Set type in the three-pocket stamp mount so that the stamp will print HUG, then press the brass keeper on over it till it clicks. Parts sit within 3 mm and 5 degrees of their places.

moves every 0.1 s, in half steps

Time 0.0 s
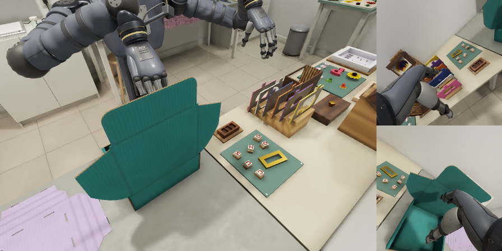C545 R480579354500600500549500413096t515488623i521606624m504606625r487607622l472604602e393562375 L561583432500600500451500587096t515512623i521394624m504394625r487393622l472396602e564584514

hold
B502500495
B507500482
R499500498 B514500465
L497502492 B519499450
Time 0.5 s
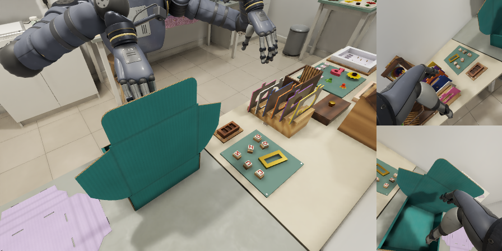C545 R471578348500600500543500410096t515488623i521606624m504606625r487607622l472604602e387561374 L558583420500600500457500590096t515512623i521394624m504394625r487393622l472396602e566585505

R496504490 B523499439
R494502494 L497500495 B525498435
B525499437
L498498501 B522499444
B518499454
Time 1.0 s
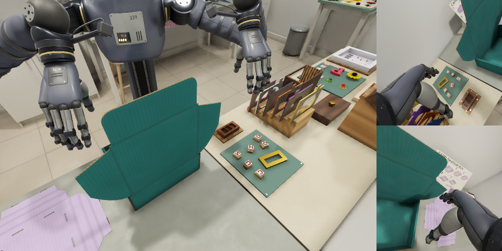C545 R439579329500600500520500402096t515488623i521606624m504606625r487607622l472604602e364562375 L540583378500600500480500598096t515512623i521394624m504394625r487393622l472396602e569585460

R502498503 B513499468
R502498503 L500498504 B506500486
R506498506 L504498507
hold
hold
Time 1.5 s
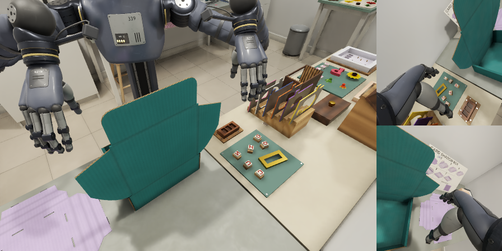C545 R434578328500600500516500401096t515488623i521606624m504606625r487607622l472604602e358562376 L537583373500600500484500599096t515512623i521394624m504394625r487393622l472396602e568584449

hold
hold
hold
hold
hold
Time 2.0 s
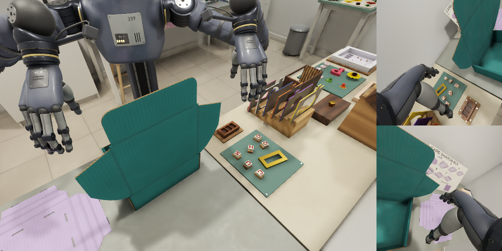C545 R433579327500600500516500401096t515488623i521606624m504606625r487607622l472604602e359561376 L536583373500600500484500599096t515512623i521394624m504394625r487393622l472396602e568584449

Li499500500m500504500
Li498500500m500524497r500516501l500505502
Li496500500m501551480r500543492l502529507
Li495500500m502556456r502563465l506558492
Lm502536456r503550448l507559464
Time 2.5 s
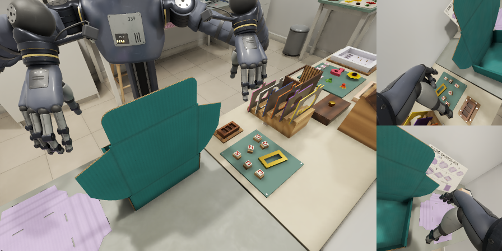C545 R433579327500600500516500401096t515488623i521606624m504606625r487607622l472604602e359561376 L536583373500600500484500599075t515512623i517395624m505451595r488449603l475440605e568584449

Lm501514472r503524456l505535455
Ll501509468
Lm500501495l500500488
L500500500500502500500t500498501i500502501r500499496l501500494
L504508488500516500500t500490501i500511501
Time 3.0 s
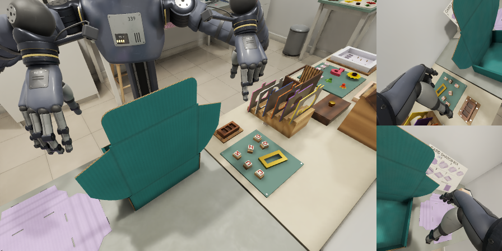C545 R433579327500600500516500401096t515488623i521606624m504606625r487607622l472604602e359561376 L536583372500600500486500599070t515512623i515398625m506456575r491460568l479462562e568584449

L513520473500534500500t500489501i500512501l500499497
L522540453500558500500t500486501i500512500
L529556437500578500500i500510500
L531572429498588501500t500495499i500511500
L532584428498590501500t500498498i500511500
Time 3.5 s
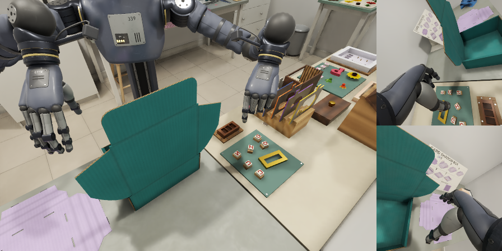C545 R433578327500600500516500401096t515488623i521606624m504606625r487607622l472604602e359561376 L543598357499600501550499587044t515496625i515417626m506456575r490460566l479461560e565589445

L528598435497582499500t500492499i500511499
L524606445497570499500t500489500i500512500
L519610459499552498500t500489500i500505500
L512608474499534498500t500489500i500504500
L506590487499520498500t500490500i500503500
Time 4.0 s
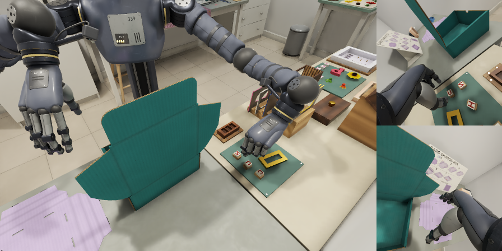C545 R433579327500600500516500401096t515488623i521606624m504606625r487607622l472604602e359561376 L548627345499600501586500551024t515482624i516429625m506457575r490460566l479461560e554592429

L504564495t500497500i500502500
L503534501t501488497i502516496m500500498r500500498l500500498
L501512502499500498500t500497500i500502500m500500499r499500500l500500499
Lt501488497i501511497m500500499r500500499
Lt499504501i498493502m500500501r500500501
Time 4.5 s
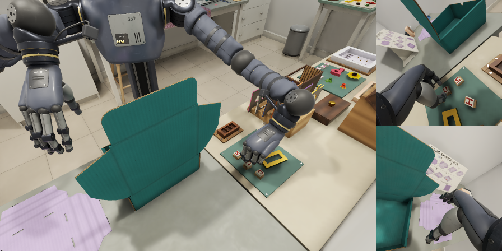C545 R433579327500600500516500401096t515488623i521606624m504606625r487607622l472604602e359561376 L549633345500600500587500549008t516471623i517439624m506457573r490460565l478461559e552595428

Lt499502501l500500501
hold
hold
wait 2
L500502500
L499514498500496500500
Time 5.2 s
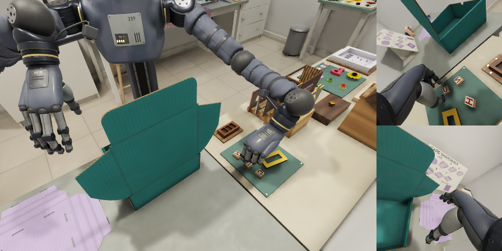C545 R433579327500600500516500401096t515488623i521606624m504606625r487607622l472604602e359561376 L549634345500600500587500549016t515475624i515432626m506457574r490460566l478461560e552595428

L497526499500494500500
L498526501
L500518500t500495500i500505500
L500512500t500494500i500506500
L500508500t500494500i500506500
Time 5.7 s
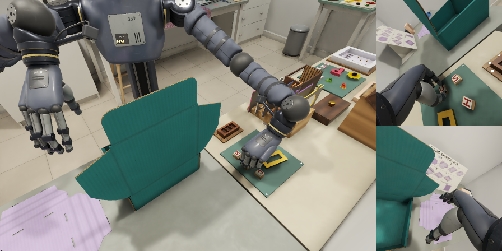C545 R433579327500600500516500401096t515488623i521606624m504606625r487607622l472604602e359561376 L548639344500600500586500552009t515471624i515436626m506457574r490460566l478461560e551597429

L500504500t500495500i501506500
Lt500495500i501506500
Lt500498499i500503499
Lt501494498i501507497m500500499r500500499l501500499
Lt501490497i502511496m500500497r500500497l501500497
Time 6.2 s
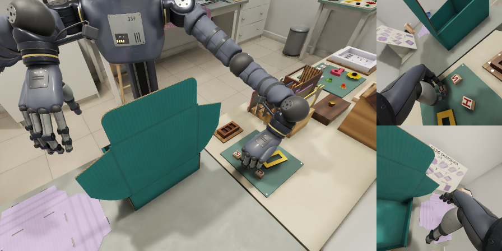C545 R433579327500600500516500401096t515488623i521606624m504606625r487607622l472604602e359561376 L548640344500600500586500551006t515469624i516440625m506456574r490460566l479461559e551597429

Lt501488496
Li501511497m500500497r500500497
Lm500500497r500500497l501500498
L498496501t501489497m500500497l501500498
L499476503500498500500m500500497r500500497l500500498
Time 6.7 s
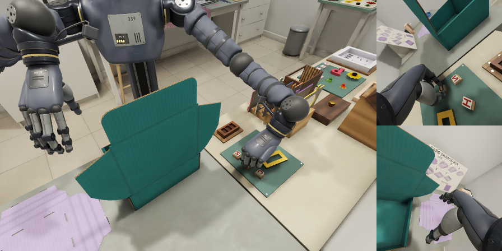C545 R433579327500600500516500401096t515488623i521606624m504606625r487607622l472604602e359561376 L548639344500600500586500552005t515468624i515440626m506456569r491460561l479461555e551597429

L500456507500492500500m500500497r500500497l500500498
L494456525500470500500
L488468545500448500500i502511496m500500497r500499497l500499498
L485476559500434500500
L482486568498424501500m500500497l500499498e535518615
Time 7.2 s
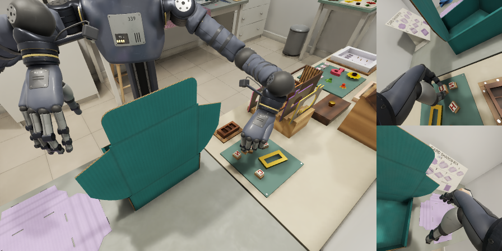C545 R434579327500600500516500401096t515488623i521606624m504606625r487607622l472604602e359561376 L546630355501600500556499583005t515468624i516440625m506456565r491459557l479460553e559600446

L479496575498416501500e525514614
L477498576501412502500m500499498r499499499l500499499e516508601
L475498577501412502500e507506578
L475500577500410500500e494516558
L476502579500408500500r500498499e480530536
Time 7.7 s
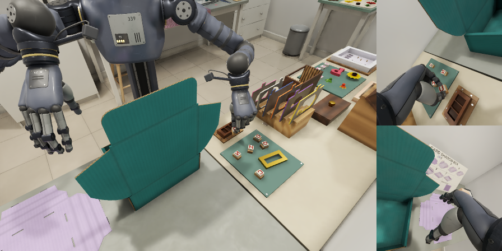C545 R433578327500600500516500401096t515488623i521606624m504606625r487607622l472604602e359561376 L540629377501600499476501597006t515468624i516440625m506455563r490458556l478459551e563603472

L482506568501420502500
L487510551501440502500
L490510530503464501500
L495506510503486501500
hold
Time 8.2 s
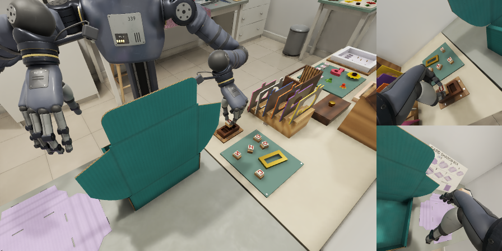C545 R433579327500600500516500401096t515488623i521606624m504606625r487607622l472604602e359561376 L538631386500600499441501580006t515468624i516440625m506455563r490457556l478459551e558610475

L500502500
hold
hold
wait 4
L502508499500498500500
L502518499
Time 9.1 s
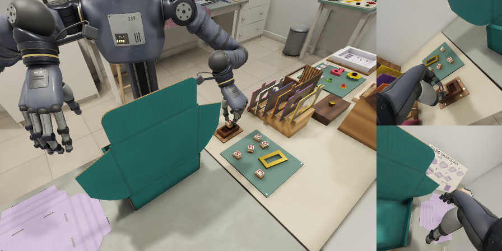C545 R433579327500600500516500401096t515488623i521606624m504606625r487607622l472604602e359561376 L538632386500600500440500580006t515468624i516440625m506455563r490457556l478459551e558611474

L502518499
L500512500
L500508500t502488497
L500510500
L500510500
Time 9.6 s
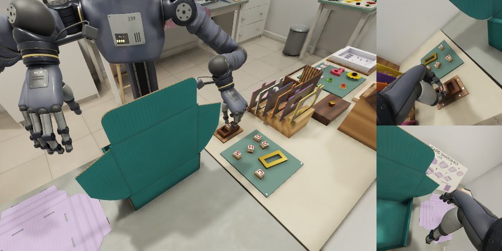C545 R433579327500600500516500401096t515488623i521606624m504606625r487607622l472604602e359561376 L538636386500600500440500580006t515468624i516440625m506455563r490457556l478459551e557611476

L498510501
L498512501
L500512500
hold
hold
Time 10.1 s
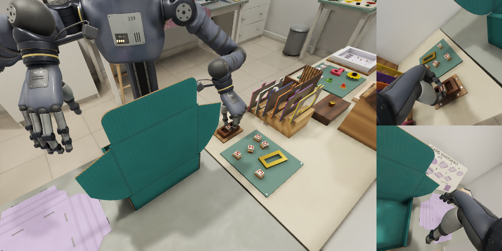C545 R433579327500600500516500401096t515488623i521606624m504606625r487607622l472604602e359561376 L538638386500600500440500580006t516468624i516440625m506455563r490457556l478459551e556612477

hold
Lt501492498i501508498
L501500502t500497499i500503499
Lt500501500i500499500
Lt500502500i500498500
L500500500t500503500i500497500
L502496499t500504500i500496500
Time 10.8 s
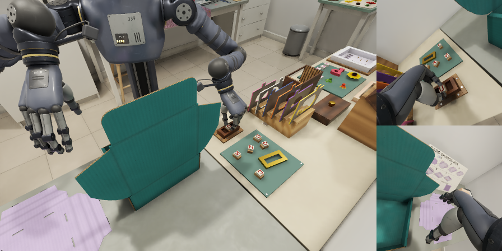C545 R433579327500600500516500401096t515488623i521606624m504606625r487607622l472604602e359561376 L538638386500600500440500580009t515470624i516438625m506455563r490457556l478459551e556612477

L504476495500504500500t500505500i499493500m500502503r500502504l500501502
L509458485500516500500t500503500m500502505r500501503l500502505
L528464454502550499500m500501508r500502507l500501504
L550480426503582501500i500499500r500501504
L557492417499588503500m500500504l501500502e539438476
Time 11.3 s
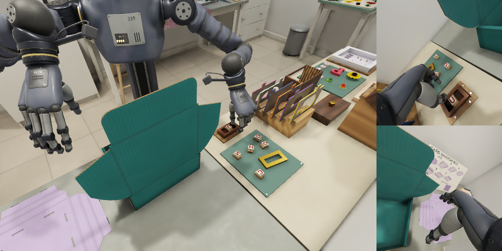C545 R433578327500600500516500401096t515488623i521606624m504606625r487607622l472604602e359561376 L544631377501600502472498596016t515475624i515431625m506457570r490459562l478460556e563603473

L554498421497584502500i500501500m500500502r500500502e526456458
L545508436496570500500m500500502l500500502e511476453
L529520456496548500500m500500502r500500502l500500502
L516522476497526499500r500500502
L506512491498510501500m500499502
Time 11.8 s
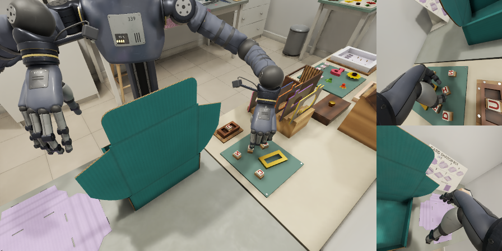C545 R433579327500600500516500401096t515488623i521606624m504606625r487607622l472604602e359561376 L554634362500600500527500596016t515475624i515431625m507457573r490459565l478460558e565598463

Lr500501501l500500501
Lr500501501
hold
Ll501501501
hold
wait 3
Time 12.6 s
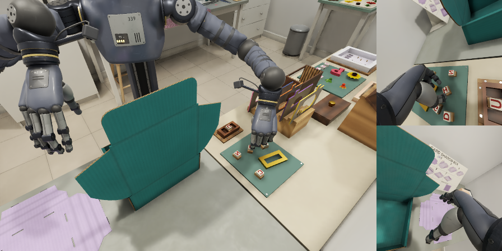C545 R433579327500600500516500401096t515488623i521606624m504606625r487607622l472604602e359562376 L554634361500600499527501596016t515475624i515432625m507456574r490460566l479461560e565598462

L498512501502502499500
L498522501502504499500
L500522500
L500518500t500496500i500505500
L500514500t500495500
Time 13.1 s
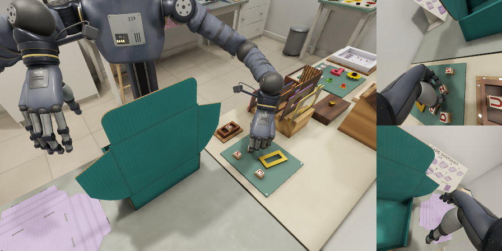C545 R433579327500600500516500401096t515488623i521606624m504606625r487607622l472604602e359561376 L554639362500600500529500596013t515473624i515434626m507456574r490460566l479461560e564600462

L500508500t500495500i500506500
L500504500t500495500i501506500
Lt500496500i501506500
Lt500496500
Lt500497499i500504499m500500499l500500499
Lt500492497i501508497m500500497r500499498l500500498
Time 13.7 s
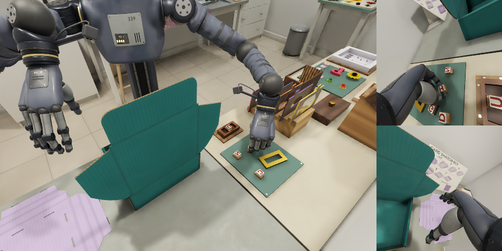C545 R433579327500600500516500401096t515488623i521606624m504606625r487607622l472604602e359561376 L554640361500600500529500596006t515469625i516439626m507456574r490460566l479461560e564600462

Lt501489496i502512495r500500497l501500497
Li502511496m500500497
Lt501488497i502512497m500500497r500500497l501500497
L500496500m500500497r500500497
L500480500m500500497l500500497
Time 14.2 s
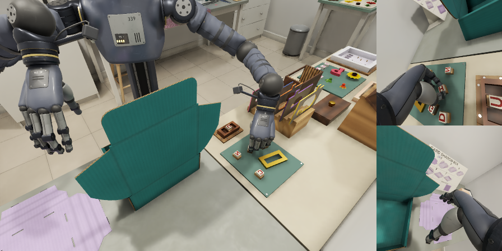C545 R433579327500600500516500401096t515488623i521606624m504606625r487607622l472604602e359561376 L554640362500600500529500596005t515468624i516440626m507456569r491460562l480461556e564600462

L498464504500496500500m500500497r500500497
L482454521500478500500
L462454538500456500500i501512496m500500497r500500497l500499498
L448470552502436499500e501504539
L438490560502424499500m500500497r499499498e487528527
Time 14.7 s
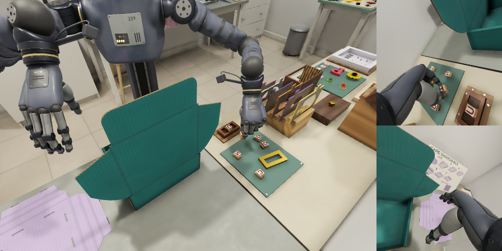C545 R433578328500600500516500401096t515488623i521606624m504606625r487607622l472604602e359561376 L546630371501600501491499600005t515468624i515440626m507456565r491460558l479460552e566597469

L438500560500422500500e478542514
L444502557498426501500m500499498l500499499
L457506544500442500500
L470512528502460499500r500499499
L484510515503480501500
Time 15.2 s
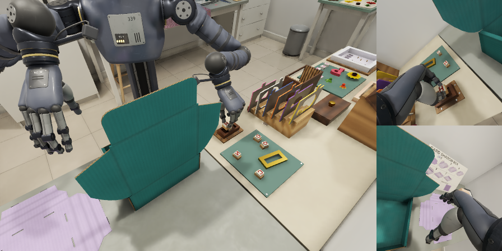C545 R433579327500600500516500401096t515488623i521606624m504606625r487607622l472604602e359562376 L534631383501600500441501581006t515468624i515440626m507455563r490459557l478459552e559608469

Lr500499499l500499499
hold
hold
Lt502488497r500498499
hold
hold
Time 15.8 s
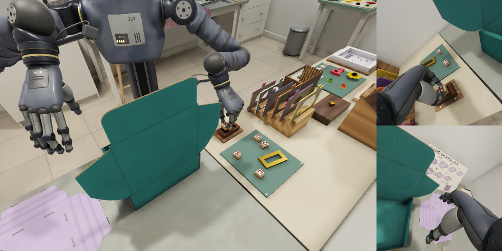C545 R433579327500600500516500401096t515488623i521606624m504606625r487607622l472604602e359562376 L533631383500600500441500581006t516468625i515440626m507455563r490457556l478458551e559609469

hold
hold
L502510499500498500500
L501518497
L499516498
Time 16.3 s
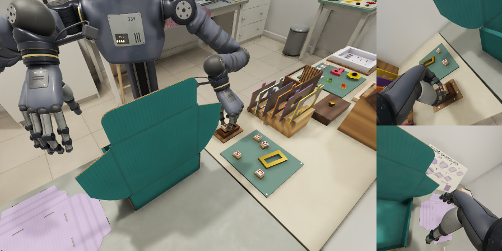C545 R433579327500600500516500401096t515488623i521606624m504606625r487607622l472604602e359562376 L534634382500600500440500580006t516468625i515440626m507455563r490457555l478458551e558610469

L500512500
L500510500
L500510500
L500510500
L500510500
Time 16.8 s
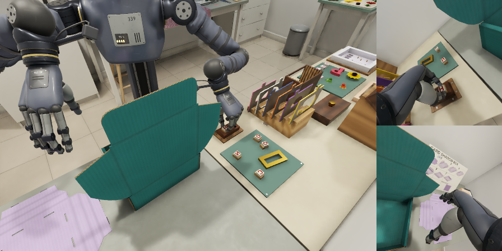C545 R433579327500600500516500401096t515488623i521606624m504606625r487607622l472604602e359562376 L534637382500600501440500580006t516468625i515440626m507455563r490457555l478458551e558611470

L498512501
L498512501
hold
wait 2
Lt500494498i501506498
Lt500499500i500499500
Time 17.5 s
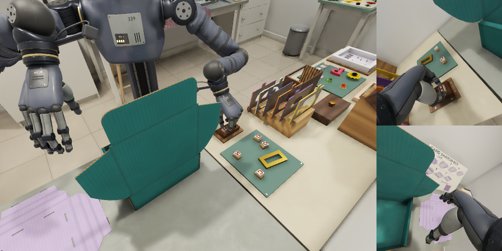C545 R433579327500600500516500401096t515488623i521606624m504606625r487607622l472604602e359562376 L534638382500600500440500580006t516469625i516441626m507455563r490457555l478458551e557611471

L500502500t500501500i500498500
Lt500502500i499497500
Lt500504500i499496500
L501498502500498500500t500507500i499491500m500500502r500501502l500501501
L504478500500494500500i499490500m500502506r500504504l501502505
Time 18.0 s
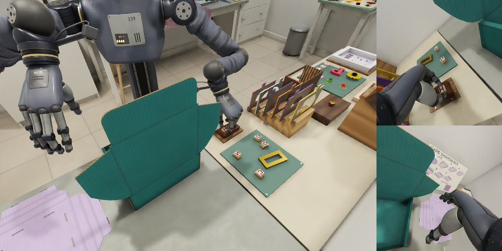C545 R433579327500600500516500401096t515488623i521606624m504606625r487607622l472604602e359562376 L534638383500600500440500580013t515473625i515436626m507455563r490457556l478458551e557611471

L515460493500486500500t500502500i500493500m500501504r500501505l500501504
L544462477500454500500i500499500m499501507r500501503l501502504
L574478463500422500500m499500505r500500506l500501504
L572490464500422500500i500502500m500500502l501501504
L559498470502434499500m500500502e488492436
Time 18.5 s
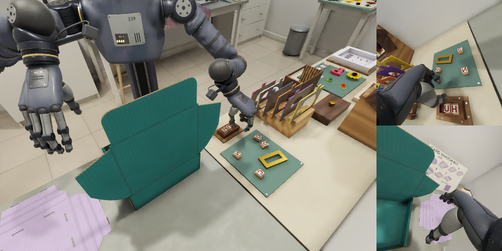C545 R433579327500600500516500401096t515488623i521606624m504606625r487607622l472604602e359562376 L547630376499600500410499543017t515475625i515430626m506456572r490460564l478461558e552614456

L553500471502440499500m500500502r500500502e532438446
L557500471499438498500l500500501e561392447
L567502472499430498500m500500502e551384442
L570506472500428500500e523406438
L553514476500444500500e501448452
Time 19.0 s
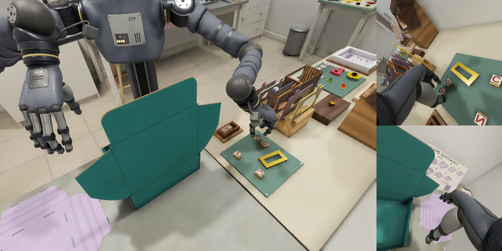C545 R433578327500600500516500401096t515488623i521606624m504606625r487607622l472604602e359561376 L564632368500600501402500482017t515475625i515431626m506457574r490460566l479461559e562590440

L534522483500464500500e490486469
L516516492499482498500
hold
hold
L498500501
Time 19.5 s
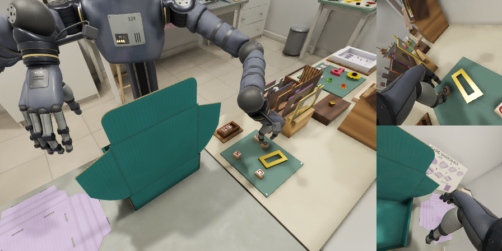C545 R433579327500600500516500401096t515488623i521606624m504606625r487607622l472604602e359562376 L568635366500600500406500465017t515475625i515431626m506457574r490460566l479461559e560589435

hold
hold
hold
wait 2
L500510500500496500500
L499520498498494501500
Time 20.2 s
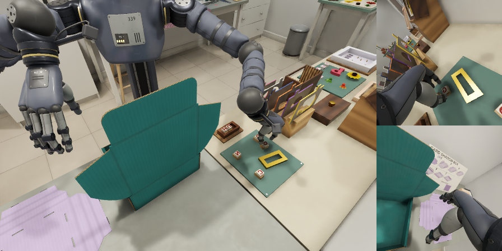C545 R433579327500600500516500401096t515488623i521606624m504606625r487607622l472604602e359562376 L568636366500600500407501464017t515475625i515431626m506457574r490460566l479461559e560589435

L499522498499496503500
L500516500500498500500t499494500i500505500
L500512500i500506500
L498508501t499494500i500506500
L498504501t500494500i500507500
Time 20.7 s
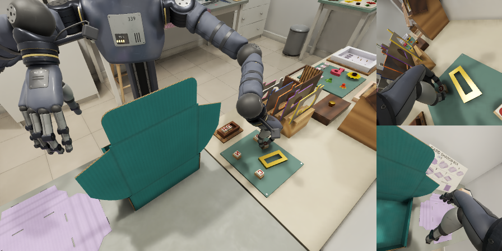C545 R433579327500600500516500401096t515488623i521606624m504606625r487607622l472604602e359562376 L568640366500600500407500462008t515469625i515437626m506457574r490460566l479461559e559591435

Lt501494500i501506500
Lt500496500i500503500
Lt501495498i501506498
Lt501491496i502510496m500500497r500500498l500499498
Lt501487495i502513495r500500497l501500497
Lm500500497l501499497
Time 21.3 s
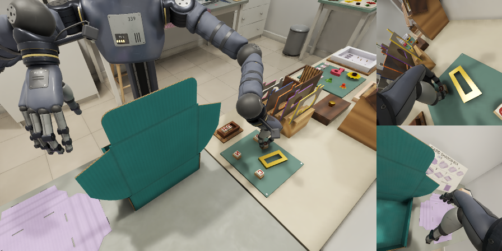C545 R433579327500600500516500401096t515488623i521606624m504606625r487607622l472604602e359562376 L568640365500600500407500462005t515468624i516440625m506457572r490460564l479461558e559591435

Lm500500497r500500497l501499497
L500496500m500500497r500500497
L500476500500502500500m500500497l500500498
L494454506500510500500m500500497r500500497l500500498e516474507
L473452524500540500500
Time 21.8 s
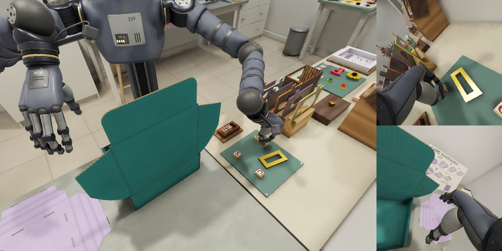C545 R433579327500600500516500401096t515488623i521606624m504606625r487607622l472604602e359561376 L568636366500600500407500464005t515468624i516440625m507456568r490460561l479460555e560589436

L449462546500572500500m500500497r500499497l500499498
L437478561500592500500
L432492564501602502500m500500497l500499498
L429500564501602502500r499499498
L431502560501598502500
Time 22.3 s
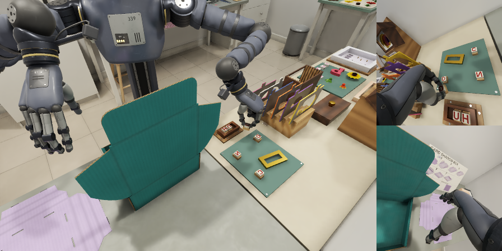C545 R433578327500600500516500401096t515488623i521606624m504606625r487607622l472604602e359561376 L551630381501600500412501547005t515467624i516440625m507456564r490459557l478459552e572579461

L444506547501578502500t502488497m500499498r499499499
L462512533501554502500
L482510516499530503500
L495504503
hold
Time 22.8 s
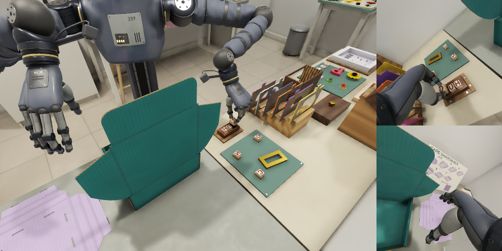C545 R433579327500600500516500401096t515488623i521606624m504606625r487607622l472604602e359561376 L542631389500600500441500581005t515468624i516440625m507455562r490458556l478459551e575570474

L500500500500500500500
hold
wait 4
L500508500
L500516500500502500500
L502516499
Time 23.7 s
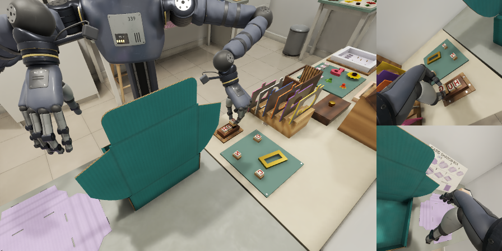C545 R433579327500600500516500401096t515488623i521606624m504606625r487607622l472604602e359561376 L542633389500600500441500581005t515468624i516440625m507455562r490458556l478459551e575570474

L502512499
L500510500
L498508501
L498510501
L500510500
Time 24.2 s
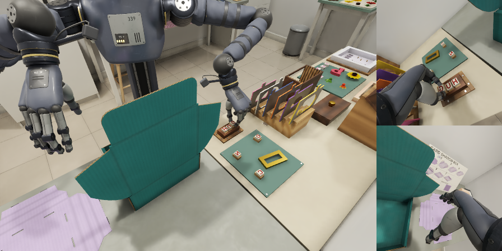C545 R433579327500600500516500401096t515488623i521606624m504606625r487607622l472604602e359561376 L542636389500600500442500581005t515468624i516440625m507455562r490458556l478459551e575571474

L500510500
L500510500
L500508500
hold
hold
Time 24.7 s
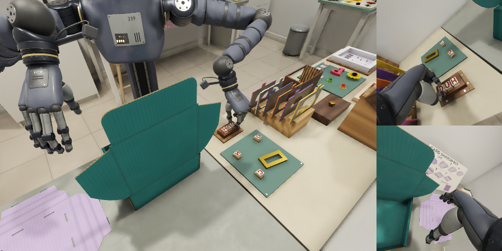C545 R433578327500600500516500401096t515488623i521606624m504606625r487607622l472604602e359561376 L542638389500600500442500581005t515468625i516440625m507455562r490458556l478459551e575572473

hold
L500502500t501494498i501506498
Lt500499500i500500501
Lt500502500i500498500
L501500502t500503500i500497500
Lt500503500i499496500
L500496500t500506500i499493500m500500502r500501502l500501501
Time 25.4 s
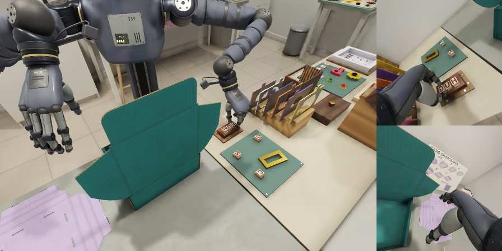C545 R433579327500600500516500401096t515488623i521606624m504606625r487607622l472604602e359562376 L542638389500600500442500581010t515471625i516438625m507455562r490458556l478459551e575572474

L501478497t500504500i499492500m500501504r501503503l500501504
L508462490500502500500t500502500i500496500m500501508r500501506l500501503
L529464463500506500500t500508500i500491500m500500506l501501506
L549476436500512500500t500515500i500486500m499499505r500500504
L560488419500514500500m499499503r500500502e499508472
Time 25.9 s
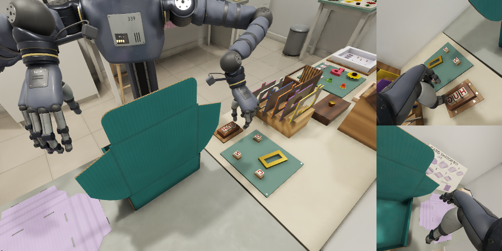C545 R433578328500600500516500401096t515488623i521606624m504606625r487607622l472604602e359561376 L548631381500600500446500584026t515481625i515424626m507456570r490460563l479460557e575571472

L564496415500514500500i500493500m500501504r500500502l500500502
L566498414500516500500r500500502
L565502416499516498500m500501502r500500502
L563506420497514499500r500500502
L556512427497512499500
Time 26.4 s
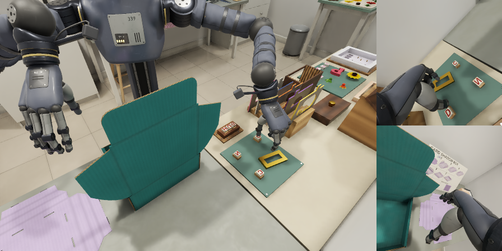C545 R433579327500600500516500401096t515488623i521606624m504606625r487607622l472604602e359561376 L566631358500600501458499591038t515490625i515417626m506457574r490460565l478460559e573577459

L537524450499508498500
L518534477499504498500
L506524494499502498500
hold
hold
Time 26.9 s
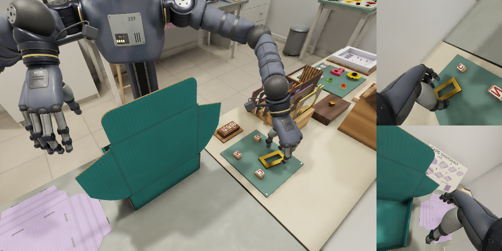C545 R433579327500600500516500401096t515488623i521606624m504606625r487607622l472604602e359561376 L572636351500600500462500593038t515490625i515417626m506457574r490460566l478460559e570581453

L500500500
hold
hold
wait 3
L497512499
L497526499
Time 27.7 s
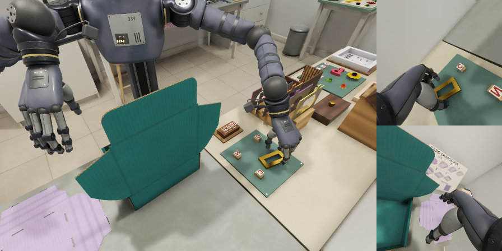C545 R433579327500600500516500401096t515488623i521606624m504606625r487607622l472604602e359561376 L571638351500600500462500593038t515490625i515417626m506457574r490460566l478460559e570581453

L500528500
L503522501t500496500i500504500
L501518502i500505500
L498512501t500496500i500505500
Lt500496500i500505500
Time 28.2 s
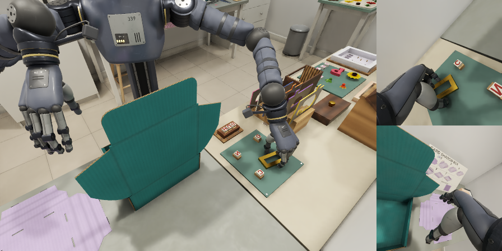C545 R433578327500600500516500401096t515488623i521606624m504606625r487607622l472604602e359561376 L572643351500600500462500593033t515486625i515421626m506457574r490460566l478460559e569583453

Li500505500
Lt500496500i500506500
Lt500496500i500506500
Lt500495500i500506500
Lt500495500i500502500
Lt501496499i501506499r500500499
Lt501493498i502510498m500500497r500500497l501500498
Lt501494499
Lt500492499m500500497r500500497l501500497
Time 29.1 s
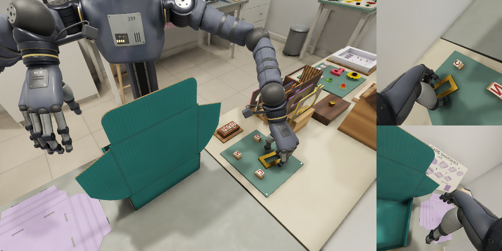C545 R433579327500600500516500401096t515488623i521606624m504606625r487607622l472604602e359561376 L572643351501600500462500593026t515482624i515426625m506457572r490460564l479460558e569583453

L500498500m500500497r500500497
L500478500
L496454505m500500497r500500497l500500498
L477440524500496500500e514468522
L454442548500490500500t501492499m500500497r500499497l500500498
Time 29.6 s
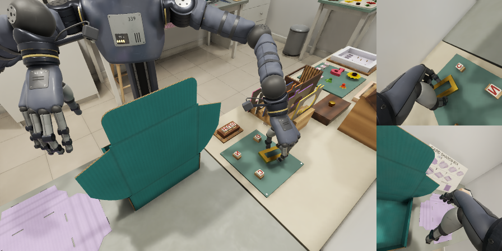C545 R434579327500600500516500401096t515488623i521606624m504606625r487607622l472604602e359561376 L569635353500600500461500592026t515482624i515427625m506457568r490460560l479460555e571579455

L436464567500486500500
L424490578501484502500m500499498l500499498
L420500583501484502500
L420500583501484502500i500508499m500499499r500499499
L421504581501482502500
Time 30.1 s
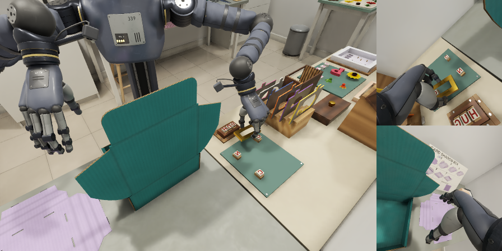C545 R433579327500600500516500401096t515488623i521606624m504606625r487607622l472604602e359561376 L549630374500600500448500585026t515482624i515427625m506456565r490459558l478459553e574574467

L426510575500484500500
L449524551500490500500
L473532529503494501500
L489524512
hold
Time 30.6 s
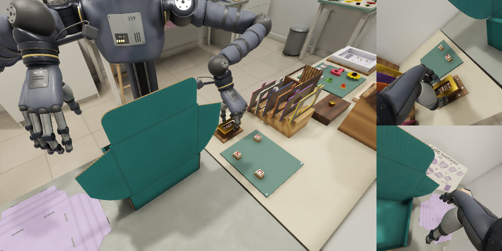C545 R433579327500600500516500401096t515488623i521606624m504606625r487607622l472604602e359561376 L538636386500600500441500580026t515482624i515427625m506456565r490458558l478459552e574576469

hold
hold
hold
hold
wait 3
L502506499
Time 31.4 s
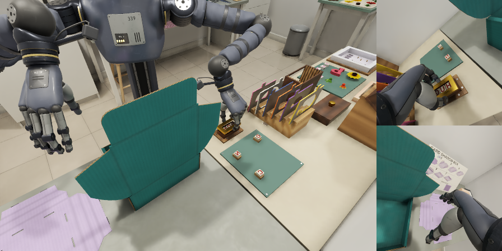C545 R433579327500600500516500401096t515488623i521606624m504606625r487607622l472604602e358561376 L538636386500600500441500580026t515482624i515427625m506456565r490458558l478459552e574576468

L501510497500502500500
L501510497
L500508500
L500508500
L500508500
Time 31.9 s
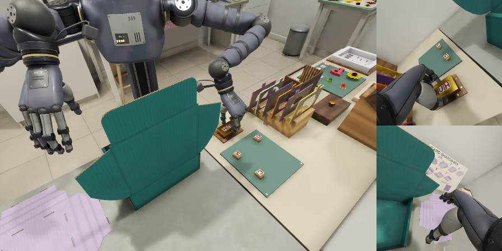C545 R433579327500600500516500401096t515488623i521606624m504606625r487607622l472604602e358561376 L538639385500600500441500581026t515482624i515427625m506456565r490458558l478459552e574577468

L498508501
L498508501
hold
hold
hold
Lt500494499i501506499
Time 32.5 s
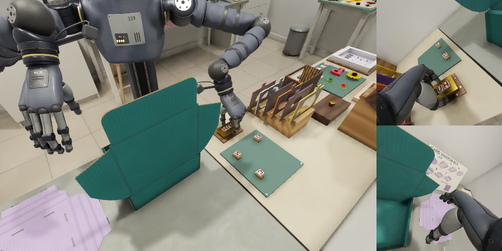C545 R433579327500600500516500401096t515488623i521606624m504606625r487607622l472604602e358561376 L538640385500600500441500581026t515482624i515427625m506456565r490458558l478459552e573577468

L501500502t500498500i500502500
L501498502t500501500i500499500
Lt500502500i500498500
Lt500503500i500497500
L500496500t500504500i500496500
L500490500i500495500m500500502r500500501l500500501
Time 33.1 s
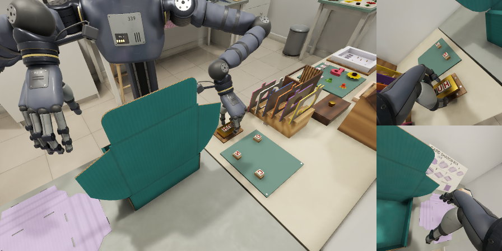C545 R433579327500600500516500401096t515488623i521606624m504606625r487607622l472604602e358561376 L538639386500600500441500581031t515486624i514423626m506456565r490458558l478459552e574577468

L500484500t500494500i501506500m500501510r500501508l500502507
L498484501t500487500i501512500
L499486503t500487500
L499490503t500494499i500506499m500500501
Lt502480494i503521493m500500498r500500499l501499499
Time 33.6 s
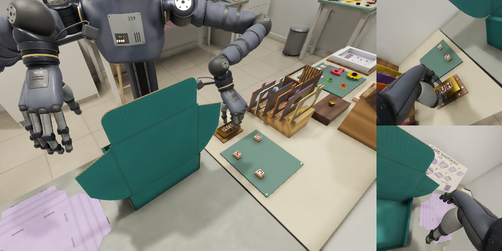C545 R433579327500600500516500401096t515488623i521606624m504606625r487607622l472604602e359561376 L538636386500600500441500581015t515475624i516433626m506457574r490459565l478461559e574576469

L499500498t500499499i500504499m500499500r500500501l501500500
Lt501486496i502515495m500500499r500500499l501500499
L500502500t499508503i498489503m500500501r500500501l500500501
Lm500500501
L500504500
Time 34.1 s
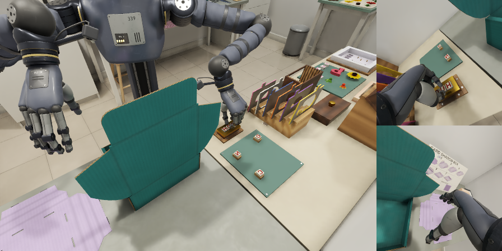C545 R433579327500600500516500401096t515488623i521606624m504606625r487607622l472604602e359561376 L538636386500600500441500581003t516467623i516442623m506457573r490459565l479461559e574576469

L500504500
L500508500
L500514500
L498518501
L499526503
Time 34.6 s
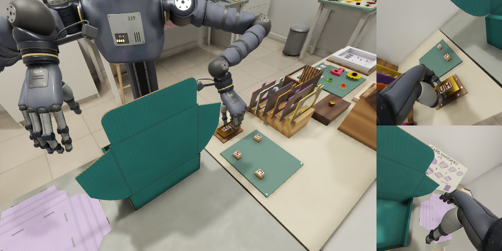C545 R433578328500600500516500401096t515488623i521606624m504606625r487607622l472604602e359561376 L538637386500600500441501581013t515473624i515434625m506456574r490459566l479461560e574576469

L499534503i500499501
L501542502t501495499i500501500
L501550502t501490498i501507499m500500497r500500498l500500498
L499556503t502483496i502513496r500500497
L502558503t503477494i503519494m500500497l501500497
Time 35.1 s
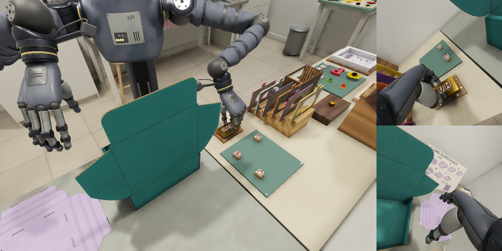C545 R432578329500600500516499401096t515488623i521606624m504606625r487607622l472604602e358561376 L538638386501600498441502581013t514473624i515434625m506456572r490459564l479461558e573577468

Lt503476493i503520493m500500497r500500497
Lt504484496i502511497m500500497r500500497l501499498
L507556503t504489498i501505499m500500497l500500498
L507554503t503494500i500501501m500500497r499499498l500500498e498508497
L507538503m500500499l500499499
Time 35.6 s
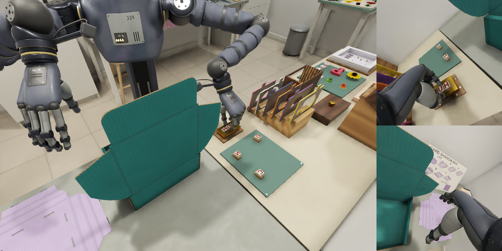C545 R432578329500600500516500401096t515488623i521606624m504606625r487607622l472604602e358562376 L537638386500600499441501581010t512472623i516438624m506456568r490459561l479460555e574577468

L507520503l500499500
L504506502t503499500i500496501m500500502r500500502l500500501
L504496502t502508500i499487501m500500505r500500503l501501503
L504494502t502514500i499482501m500500505r500500504l500502503
Lt500514501i499484501m500500505l500501503
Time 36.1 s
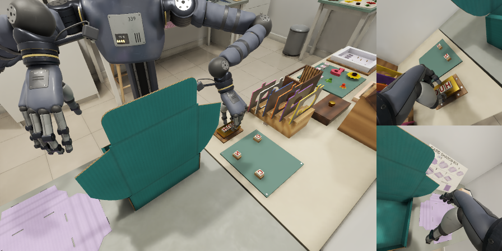C545 R433579327500600500516500401096t515488623i521606624m504606625r487607622l472604602e359561376 L538637386500600501441499581016t515475624i515431625m507456571r490459562l479460556e574576468

L498498501m500500502r500500502
L498502501t500504500i500497500m500500502r500500502l501500502
L500510500
L500518500t500491500i500505500r500501501
L500518500t500493500
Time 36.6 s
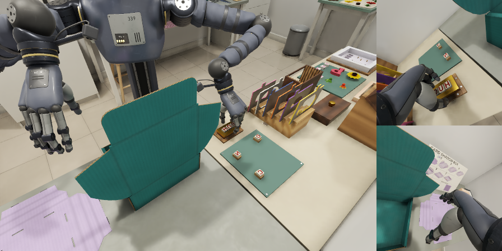C545 R433578327500600500516500401096t515488623i521606624m504606625r487607622l472604602e359561376 L538639386500600500441500581032t515485624i515420625m507456575r490459566l479461560e574576468

L500512500i500505500
L500506500t500501500i500506500
Lt501496499i501504499m500500499
Lt501491499i501508499m500500497r500500498l500499498
Lt501486498i501510498r500500497l501500497
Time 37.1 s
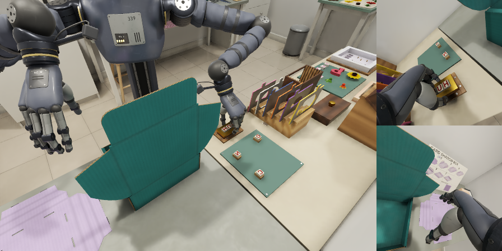C545 R433578327500600500516500401096t515488623i521606624m504606625r487607622l472604602e359561376 L538640386500600500441500581026t515481624i515425625m507456574r490460565l479461559e574577468

L500496500m500500497
L500492500i501511499m500500497r500500497l501500497
Li501511498m500500497r500500497
Lm500500497l500500497
Lm500500497r500500497l500500498
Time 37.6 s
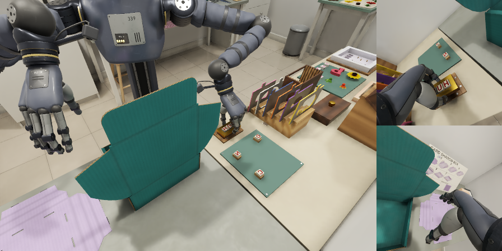C545 R433579327500600500516500401096t515488623i521606624m504606625r487607622l472604602e359561376 L538640386500600501441500581025t515480624i515425625m507456569r490460561l479461555e574577468

hold
Lm500500497r500499497l500499498
L500504500
L500508500t501491498i501509499
Lt500497500i500503500m500500501r500500501l500500501
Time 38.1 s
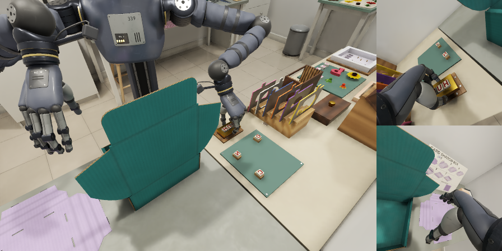C545 R433578327500600500516500401096t515488623i521606624m504606625r487607622l472604602e359561376 L538640386500600500441500581025t515480624i515425625m507456565r490459558l479460552e574577468

Lt500501500i500499500
L500500500t500502500i500498500r500501501
Lt500503500i500497500m500500501l500501501
L500498500t500504500i500496500
L500494500t500507500i500495500m500500504r500500503l500500502
L498478501t500505500m500500505r500500504l501500502
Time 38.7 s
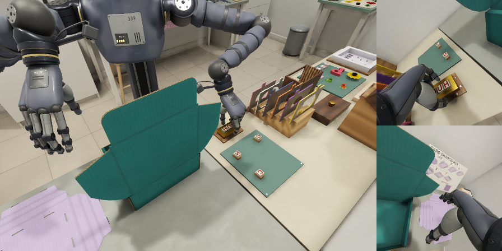C545 R433579327500600500516500401096t515488623i521606624m504606625r487607622l472604602e359561376 L538639386500600501441500581034t514487625i514419625m507456569r490460560l478461555e574577468

L498458501t501503500m500500506r500501503
L500434500r500500502l500500502
L500420500r500500502l500500502
L500416500m500500501
L500422500r500500502l500500502
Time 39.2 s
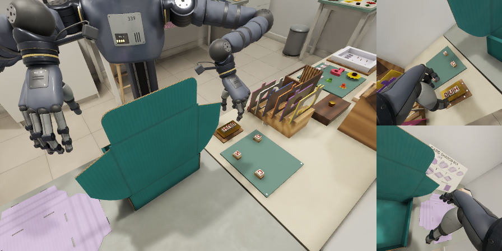C545 R433579327500600500516500401096t515488623i521606624m504606625r487607622l472604602e359561376 L538620386500600500441500581037t515489625i515418625m507456573r490460564l479461558e575571469

L500438500
L500458500r500500502l500500502
L500480500r500499501
hold
hold
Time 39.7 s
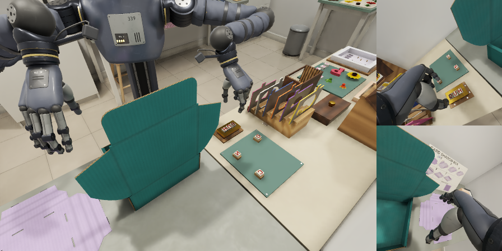C545 R433579327500600500516500401096t515488623i521606624m504606625r487607622l472604602e359561376 L538612386500600500441500581037t515489625i515418625m507456574r491460566l478461560e575569469

hold
hold
hold
hold
hold
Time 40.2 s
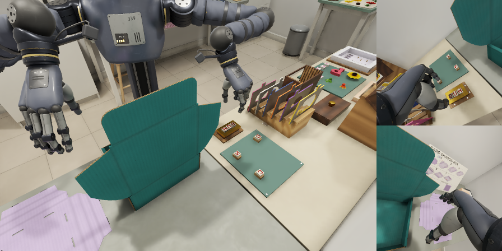C545 R433579327500600500516500401096t515488623i521606624m504606625r487607622l472604602e359561376 L538612386500600500441500581037t515489625i515418625m507456574r491460566l478461560e575569469

done
